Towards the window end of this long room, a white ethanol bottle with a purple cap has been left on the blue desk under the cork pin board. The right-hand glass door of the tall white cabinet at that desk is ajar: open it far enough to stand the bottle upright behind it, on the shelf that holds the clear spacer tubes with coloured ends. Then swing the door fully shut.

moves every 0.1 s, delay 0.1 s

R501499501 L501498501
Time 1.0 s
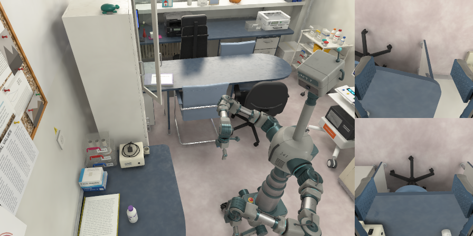C542 R572798495501600501520501402096e587754574 L570812382500600500520500402096e646768359

R501495501e496507498 L501495501e497506502
R501488502e493512496 L501487502e494511502
R501480502e493509495 L501479502e493509503
R502475501500500501500e494504493 L502474502e492505505
R502474501e495501491 L502474501e491503507
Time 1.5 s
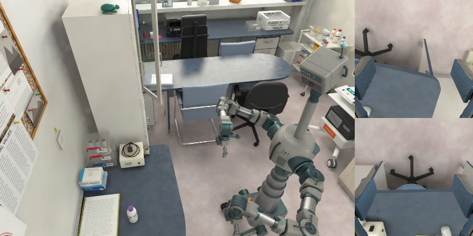C542 R572790495500600500520500402096e584757572 L570804382500600501520501402096e644771360

R501478501e496500492 L501478501e491501508
R500484501500500499500e497499494 L500484501e492501508
R500492502e498504495 L500492501e491506508
Re498507495 Le493509506
R501500501
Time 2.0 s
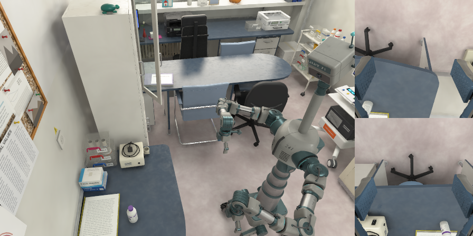C542 R572784495501600500521500402096e583758569 L570797382501600501520500402096e641774363

hold
hold
hold
B504502496
B513505487
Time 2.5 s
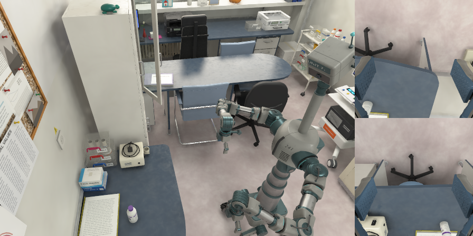C542 R572783496500600500520500402096e583758569 L569797383500600500519500402096e640774363

B524509476
B534513465
B543517456
L500500499 B551519449
B557520443
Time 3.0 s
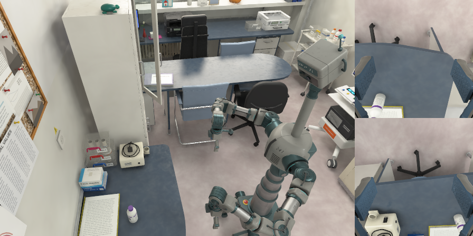C542 R555783501501600500506500400096e576758572 L536797389500600500505500400096e603774360

B560521440
B560521440
B557520443
B553518447
B547516453
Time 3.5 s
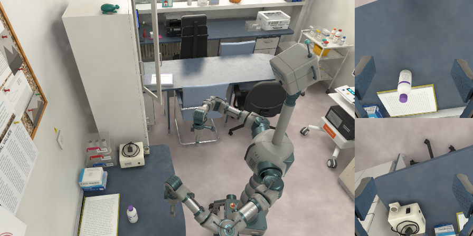C542 R529784513501600500484501401096e567758579 L487798408501600500483500401096e546774366

B538514462
B527511472
B516507483
hold
hold
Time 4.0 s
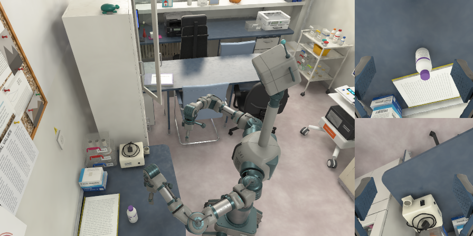C542 R520784520501600500475500403096e564758582 L468797420501600500474500403096e523774372

hold
hold
hold
hold
hold
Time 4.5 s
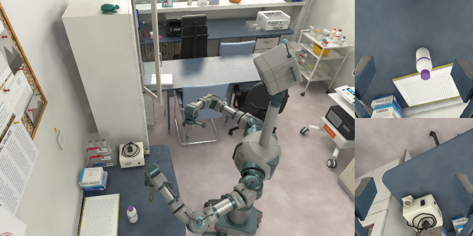C542 R521784520501600500475500403096e563758582 L469797420501600500474500403096e524774371

hold
hold
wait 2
L500500501500501501500
L498503502500504502500
L495507503500507504500
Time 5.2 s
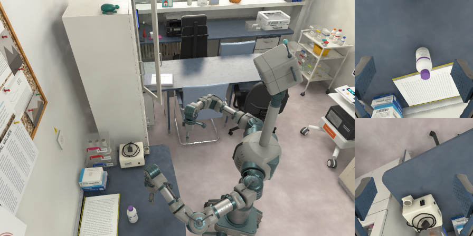C542 R521783520501600500475500403096e563758582 L468798420499600500472500404096e524774371

L492511504501511506500e500512502
L490515504501514507500e500516503
L487519505500518509500e502519502
L484521506498521512500e503520502
L483523505497523514500e504522501
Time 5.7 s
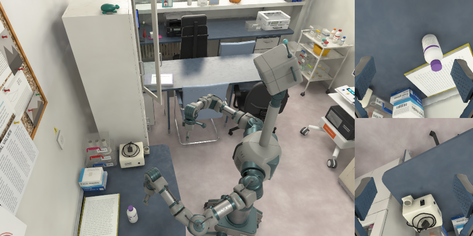C542 R521783520501600500475500403096e563758582 L461808422485599502445493417096e525783371

L482523504496526515500e506524499
L481524503494529517500e508527499
L480523503491530519500e510528499
L481521501488531520500e512528498
L483520499485532521500e514529497
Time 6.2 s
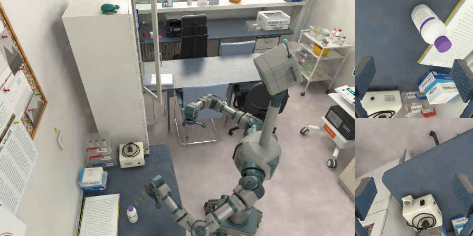C542 R521783520501600500475500403096e563758582 L450822423457590505417462460096e530796370

L484517498482533522500e516530497
L487514497479532522500e518529497
L490511496476531522500e519527496
L493508494473530523500e521526496
L496505494471527522500e522525496
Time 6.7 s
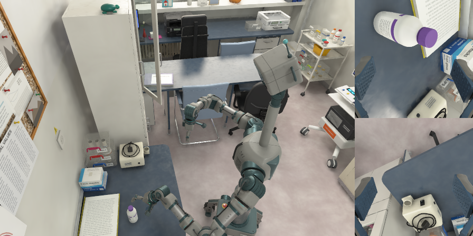C542 R521783520501600500475500403096e563758582 L442830421428569506436430533096e541811367

L499503493470525521500e522523496
L501501493469523520500e522521496
L504499494469520520500e522518496
L506498494470518518500e521516496
L508497495471515516500e520514497
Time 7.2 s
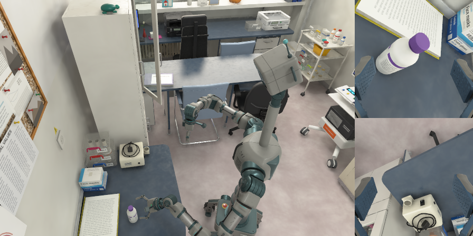C542 R521783520501600500475500403096e563758582 L443831417411544508485453587096e553821364

L508496496473513514500e518512498
L508496497476511512500e515510498
L508497498480508511500e513508498
L507497498484506509500e510506499
L505497499489504506500e507504500
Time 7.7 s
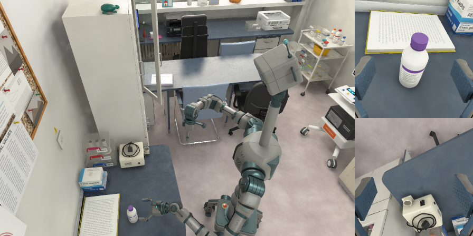C542 R521783520501600500475500403096e563758582 L447830415405528511509494599096e562826362

L504498500493503503500e504503501
Le501502502
hold
hold
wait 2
L502496501
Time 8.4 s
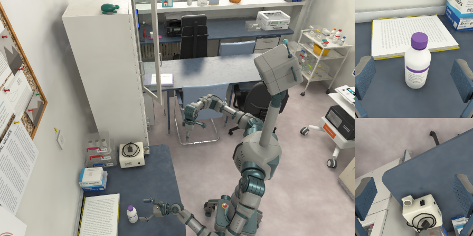C542 R521783520501600500475500403096e563758582 L447830415404526511512500599096e563826362

L503495501
hold
hold
hold
R501499499499502501460 L499503502
R501499497497504501460e503497503 L497509504
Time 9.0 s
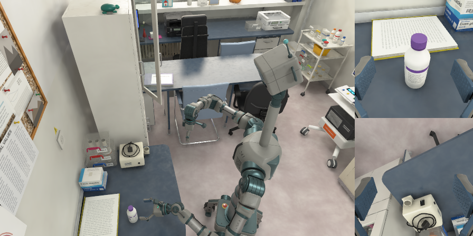C542 R521783520501600500475500403096e563758582 L448830415404526511512500599096e563826362

R501498495494506502460e507491506 L493516506
R500497493491509503465e509491508 L490523507
R500497492489511503500e509494508 L487527508
R500496491488512503500e510499510 L484526508
R499495491487513502500 L481523508
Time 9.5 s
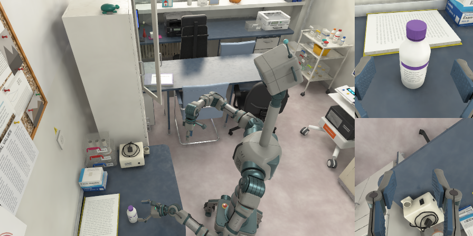C542 R520783516496599486460485410048e568754586 L441842418404526511512500599096e561832371

R499494491487513502500 L478518507500500501500
R500494491487513501500 L479513506
R500493491487512501500 L483508504500500500460
R500491492487512501500 L488503502500500500460
R501491492487512500500 L493501501500500500460
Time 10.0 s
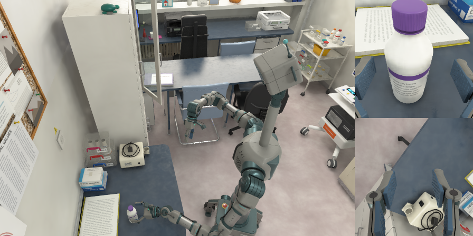C542 R519780511488593465440465428048e572758590 L430851421404526511512500599086e554833380

R501490493487512499500 L498500501500500500460
R501489494487512499500 L501499501500500500470
R500488494486512499500
R500488495486511499500
R501488495486511498500
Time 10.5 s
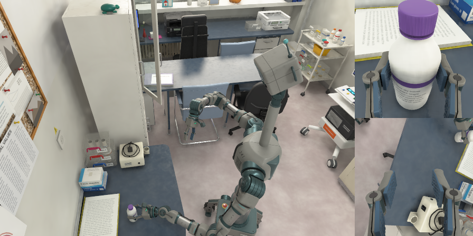C542 R519775507479582447425452455048e576762594 L429851421404525511512500599054e553833381

R501487496487511497500 L501498500
R501486496487511497500 L503493500
R501485497486510497500 L506486500
R502484498485510497500 L515475500500501500500
R503484498485510497500 L527470500500503500500
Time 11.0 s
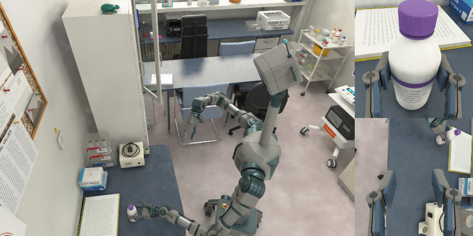C542 R519768504471568433415449484048e581765598 L430848421404526511512500599054e554832377

R504483499486509496500 L540479501500505501500
R503483499486509496500e510502506 L548491501500507501500e530499471
R503483500485509496500 L551497501500508501500e534499473
R504482501485508496500 L552498502500508501500
R504482502485507495500 L552499502500508501500
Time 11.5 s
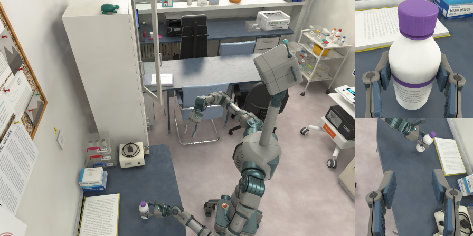C542 R519759504463551422411456514048e587766602 L454842422406526522523500597054e571829360

R504482502485507495500 L553499502500508500500
R504482503485507495500 L552498503500508500500
R505481503484507495500 L552498503500508501500e537492483
R506481504484506495500 L552499502500508501500
R506480505484506495500 L553499502500507501500
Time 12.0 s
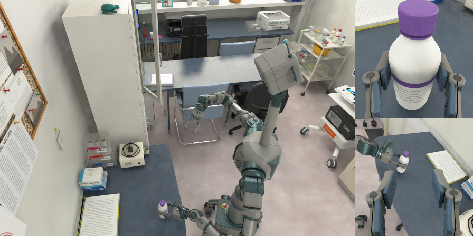C542 R521750505456532416411473536048e593768605 L483843424411526536538500593054e592823348

R506480505484505494500 L553499502500507501500
R507481505485504494500 L552499502500508501500
R506483505486503495500 L552500503500508501500
R505486505488503497500 L551500503500507500500
R505490504492502498500 L545499502500506500500
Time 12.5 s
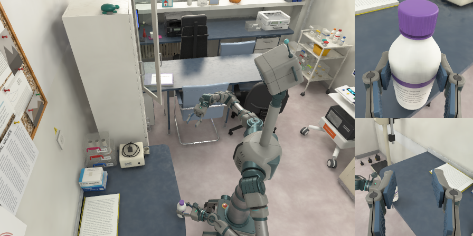C542 R524740507452513413413495548048e599769607 L512843425417526549551500586054e615814343

R504493502496501498500 L537499502500506501500
R502496501498500499500 L526499501500504501500
L515499500500502500500
R500499500 L507498500
hold
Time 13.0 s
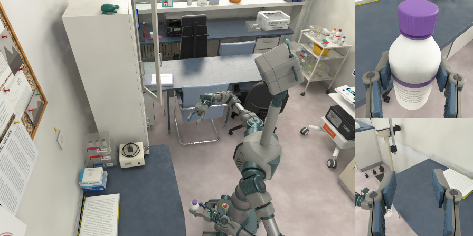C542 R525738508451509413413500550048e600770607 L526844426420526555557500582054e627810344

hold
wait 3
R502498500 L501499500
R503498500 L501499499
hold
R502498500
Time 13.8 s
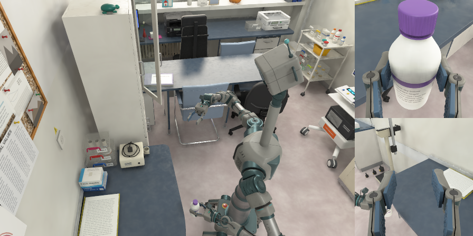C542 R525738508451509413413500549048e600769607 L526844426420526555557500582054e627810344

hold
hold
B501499499
B504497498
B509493495
B514489492
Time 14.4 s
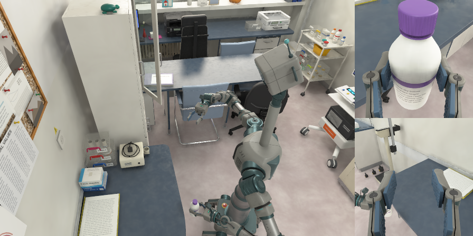C542 R524738510450509414413500550048e600769609 L525844428421526555557500582054e625810346

B518485489
B522481487
B526478485
B531475482
B535472479
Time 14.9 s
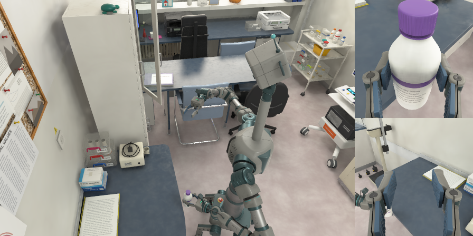C542 R517738530445509417416500555048e598770624 L513844447424526559562500579054e608810360

B538468477
B540465476
B544463474
B546461472
B549458470
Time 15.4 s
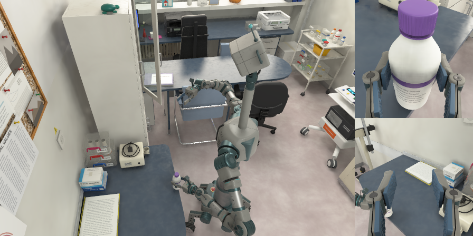C542 R506738565438509422422500563048e597770651 L495844483430526567569500572054e581810387

B551457469
B552456469
B554454468
L502498500 B555453467
B554454467
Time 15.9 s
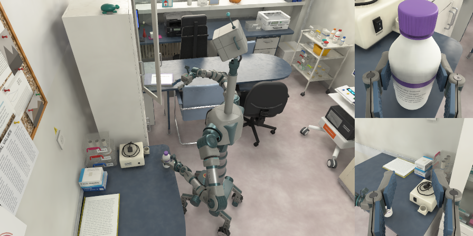C542 R498738610429509431430500572048e598770685 L477844531439526575577500563054e551810424

B555453467
B555453467
B554454467
B553455468
B552456469
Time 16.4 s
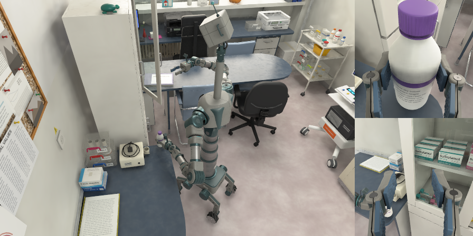C542 R495738658420509440440500580048e604769719 L464844582449526582585500553054e525810467

B550457470
B548459471
B546461472
B544463474
B540467476
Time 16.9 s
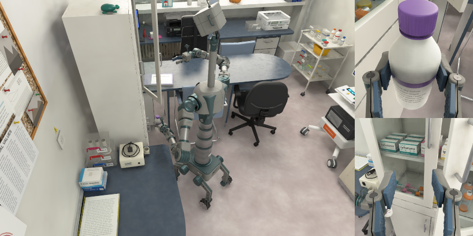C542 R498738699414509449449500586048e613769748 L459844627458526587590500544054e506810506

B536470478
B532473481
B530475483
B525479485
B521483487
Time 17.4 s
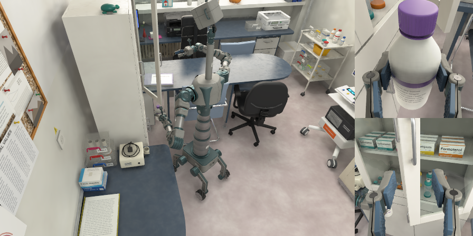C542 R503738727411509455455500589048e621769767 L458844657464526590593500537054e497810533

B517487490
B512490493
B507494496
hold
hold
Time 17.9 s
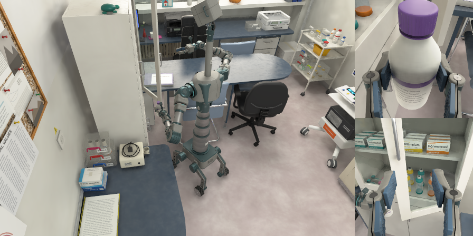C542 R505738736410509458457500590048e623769773 L459844667466526590594500535054e494810542

hold
R495498494501499499500
R490498490502498497500
R481497482503497493500
R472496474505496490500
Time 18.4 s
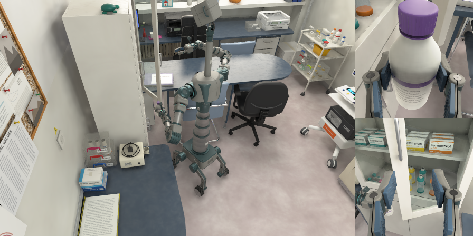C542 R500738731412515455455500589048e616766774 L458844666466526590594500535054e494810542

R466495468506495489500
R464496466506495489500
R463498466506496489500
R463500467506497490500e448470491
R464504469505497493500e453477489
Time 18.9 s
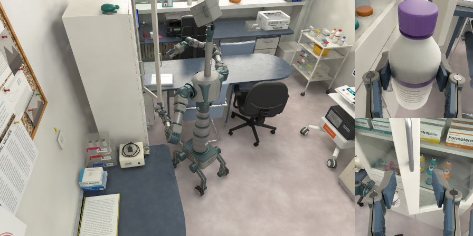C542 R480737713422538451447500585048e587751773 L458844666466526590594500535054e494810542

R466509473503498496500
R473511479501500498500
R480509485
R487506491
R493503495
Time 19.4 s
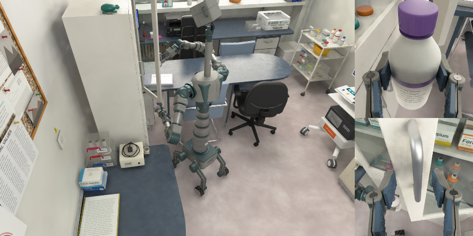C542 R465742702424543451445500584048e571747768 L458844666466526591594500535054e494810542

R499501498
hold
hold
R502498499500500500460
R502498499500500500460
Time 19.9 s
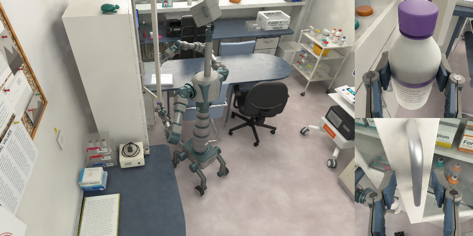C542 R464743702424542451446500584048e570747768 L458844666466526590594500535054e494810542

R502498500500500500460
R502498500500500500467
hold
hold
R505499497
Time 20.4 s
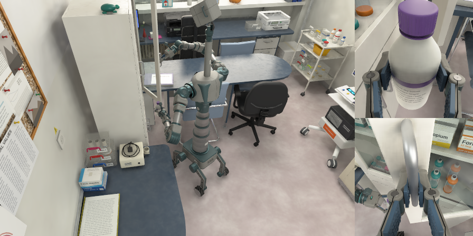C542 R464743702424543451446500584009e570747768 L458844667467526590594500535054e494810542

R508499500500498500497
R512499505500497500500 L502497500
R519499514500496500500 L501496503500497500500
R525499522500494500500 L499494508500494500500
R528499529500493500500 L496491517500491501500
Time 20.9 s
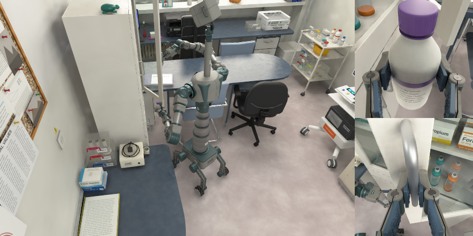C542 R470743709428542446440500580009e575753771 L457843668462526589592500539054e494812543

R528499534500493500500 L493490524500487501500
R526499536500493500500 L490488528500484500500
R523499537500493500500 L489486530500482500500
R520499537500493500500 L489487531500482500500e510551556
R518499539500493500500 L488487532501483500500e515548564
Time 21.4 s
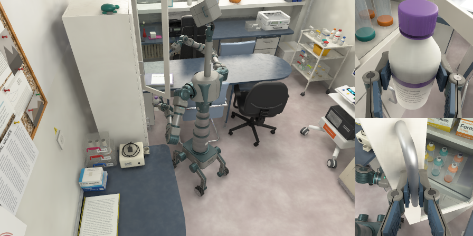C542 R482743729437542435429501570009e584762774 L451838684437526573576501565054e494836566

R515499540501493501500 L487488534501483500500e515542571
R512500541501493500500 L485489537500482500500e515534578
R509500542500493500500 L483489540500482500500e513525581
R507500541500493500500 L481490541500483500500e510515581
R504500536500494500500 L478492543501484500500
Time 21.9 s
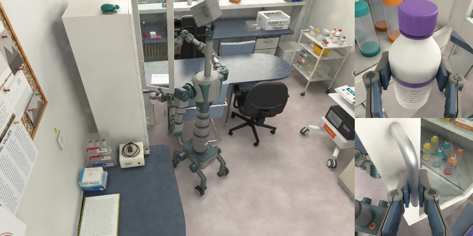C542 R488743752447542426419501559009e582763774 L441833705416526548550501587054e501853608

R501500528500495500500 L476494543501485500500
R500500518501497500500 L475495542500486500500
R499500509501499500500 L475496540500488499500
R499500503 L478497534501490499500
L481498528501492500500
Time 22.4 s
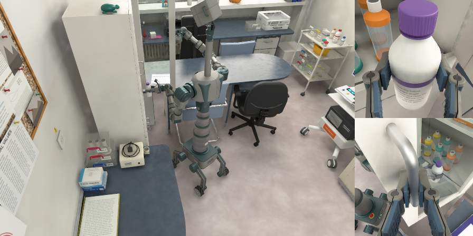C542 R488743762451542423416500554009e577760772 L427831728407526525526500597054e498848644

R499500498500500500500 L487499518500495500500
L492500509500497500500
L495500503
hold
hold
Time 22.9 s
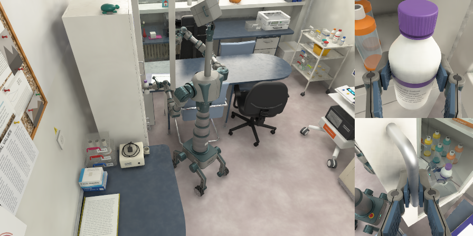C542 R488743762451542423416500554008e576760772 L423831734405526519520500598054e496844652

hold
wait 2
L499499498
hold
L499499498
hold
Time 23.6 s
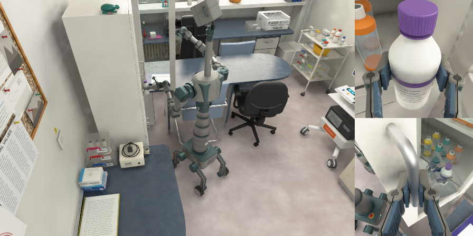C542 R488743762451542423416500554008e576760772 L423831734405526519520500598054e496844651

hold
hold
L495498500500498500500
L488498502500495500500
L478499505500493500500
L470499506500491500500
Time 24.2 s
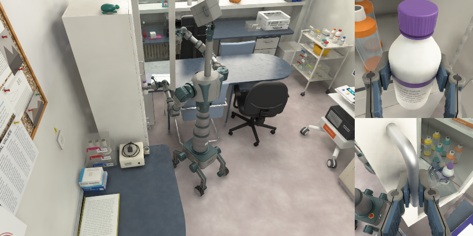C542 R488743762451542424416500554008e576760772 L417832735404526513513501599054e493841656

L465499505501490500500
L464499504501491499500
L463499501500494499500
L464500498500496500500
L468503497500497500500
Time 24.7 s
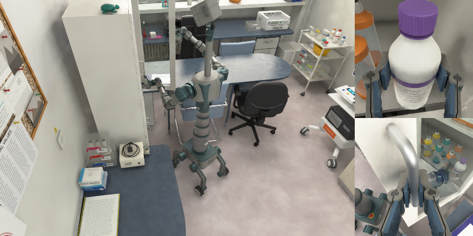C542 R488743762451542423416500554008e577760772 L397833737403526498498500600054e482831666

L472506496501498500500
L482511497501499500500
L491516498
L497515498
L499511498500500499500
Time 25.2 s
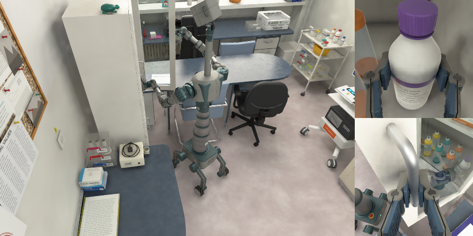C542 R488743762451542423416500554008e577760772 L388840736403525496496500600054e477828667

L500507498
L500503499
L501501499
L501500498500500500500
hold
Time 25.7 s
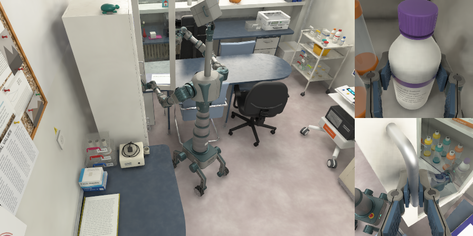C542 R488743762451542423416500554008e577760773 L388842736403525496496500600054e477828667

L500500498
L500498498500500500500
hold
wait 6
L500498498500500500514
hold
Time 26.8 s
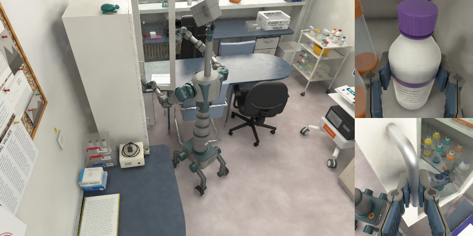C542 R488743762451542423416500554008e577760772 L388842736403525496496500600054e477828667

hold
L500499499
hold
L504499499
L510499499500500499500
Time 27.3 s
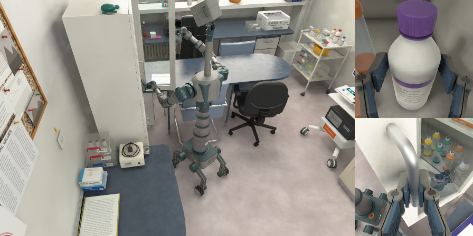C542 R488743762451542423416500554008e577760772 L389842736403525496496500600068e477828667

L522497500500501499500
L535495500
L545494497500502500500
L551492494500504500500
L549494485500507500500
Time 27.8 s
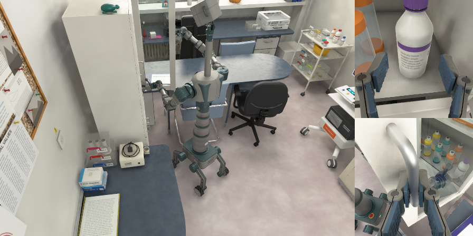C542 R488743762451542423416500554008e577760772 L409840736404527500500500600068e489837661

L543498473500510501500
L537501463500512501500
L533501459500514500500
R499500493500501500500 L531502457500515500500
R499500488500502500500 L531503456500515501500
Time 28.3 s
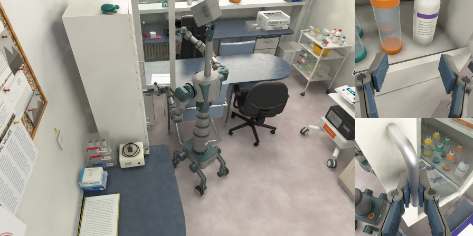C542 R488743762451542424416500554008e577760773 L431840718407527524525500597068e501852632

R498500477500504500500 L531505455500515501500
R496500465500506500500 L529507455500515501500
R493500454500507500500 L527511455500514501500
R490500450500508500500 L525514454501513500500
R486500449500508499500 L522518454501512500500
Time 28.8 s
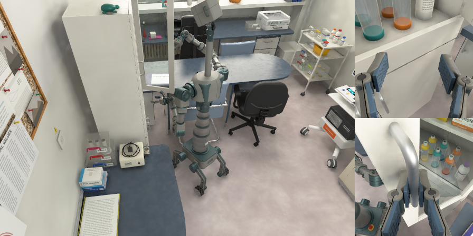C542 R486743743440542431424500565009e585764775 L448845694417526549551500586068e505850591

R483499449501508499500 L520521454500511500500
R479499450501508500500 L518523455500510500500
R477499452500507500500 L517525456500509500500
R474499454500507500500 L516524460500508500500
R471499456500508500500e479476492 L513520466500507501500
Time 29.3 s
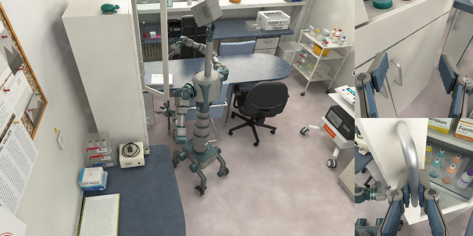C542 R475743716430542443437500577009e579757773 L459858670428526564566499575068e507832557

R468499458500509500500e474471488 L510514475500506501500
R466499461500509500500 L506509484
R464499463500508500500 L503504491500501500500
R463498466500507500500
R462498469500507500500
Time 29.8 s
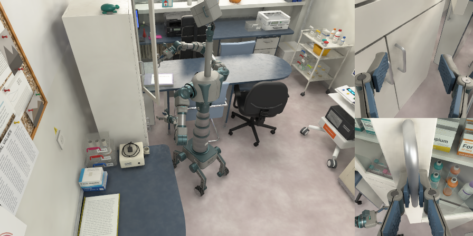C542 R456743696421543455450500587009e562742763 L462863662432526568571500571068e508824550

R462498472500507500500
R465498476500507500500
R468498480500506500500
R473498484500504501500
R477498486500504501500
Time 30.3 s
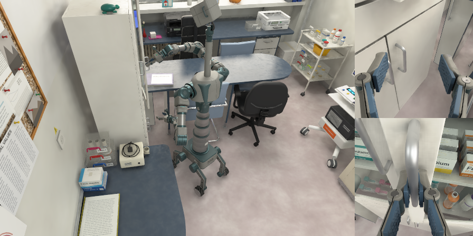C542 R435743685416543466462500592009e545736749 L462863663431526568570500571068e509824550

R481498489500503500500
R486498490500501500500
R491498492
R496498493500500501500
R499498494
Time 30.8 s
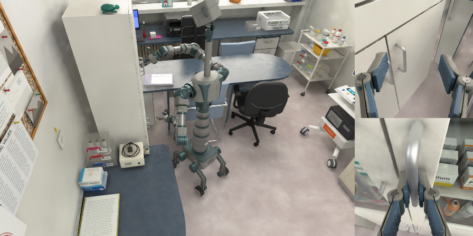C542 R427743682415543469465500594009e539736742 L462863663431526568570500571068e509824550

L501499499
hold
hold
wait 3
L501498498
hold
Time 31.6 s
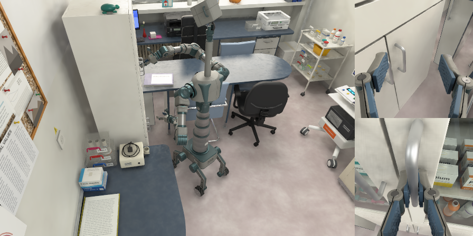C542 R427743682415543469465500594008e539736742 L462863663431526568570500571068e509824550

hold
R500499498500500500500
hold
L500499499
hold
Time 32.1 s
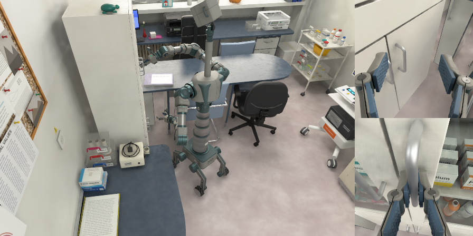C542 R427743682415543469465500594008e539736742 L462862662431526568570500571068e509824550

hold
R501499499
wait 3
R502498500
hold
hold
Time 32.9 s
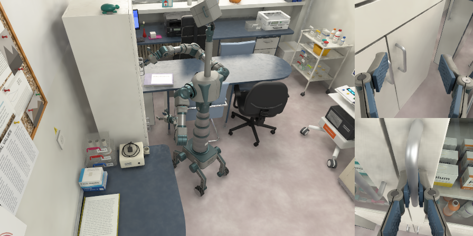C542 R427743682415543469465500594008e539736743 L462863662431526568570500571068e509824550

hold
R502498500500500500530
hold
hold
hold
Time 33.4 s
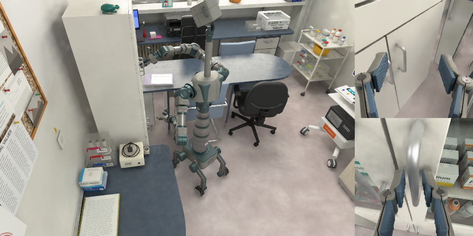C542 R428743682415543469465500594038e539736743 L462862662431526568570500571068e509824550

hold
R504499499
R509499498500500501500
R519499502
R529499508
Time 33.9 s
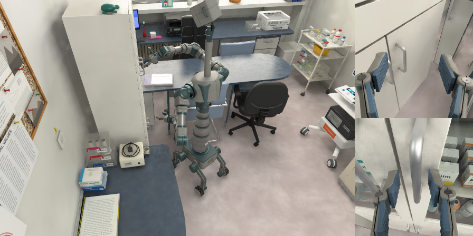C542 R431744682415542469466500594039e542735745 L462863662431526568570500571068e509824550

R535501511
R536504512
R536508512
R535511511
R530511509e523504516
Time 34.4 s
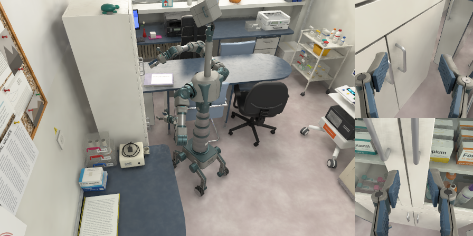C542 R450747689415542469466500594039e556737758 L462862662431526568570500571068e509824550

R524509508
R517506505
R511503503
hold
hold
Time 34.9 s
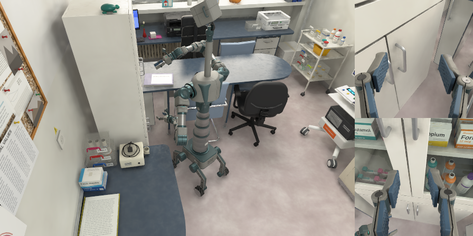C542 R457750692415542469466500594039e563739762 L462863662431526568570500571068e509824550

R502499499
hold
hold
hold
hold
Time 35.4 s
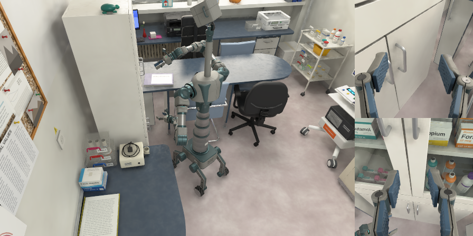C542 R457751692415542469465500594039e563738762 L462863662431526568570500571068e508824550

hold
hold
hold
hold
hold
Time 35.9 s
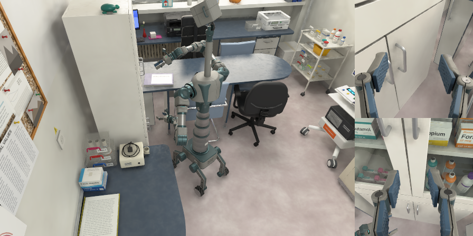C542 R457751692415542469465500594039e563738762 L462863662431526568570500571068e508824550

done
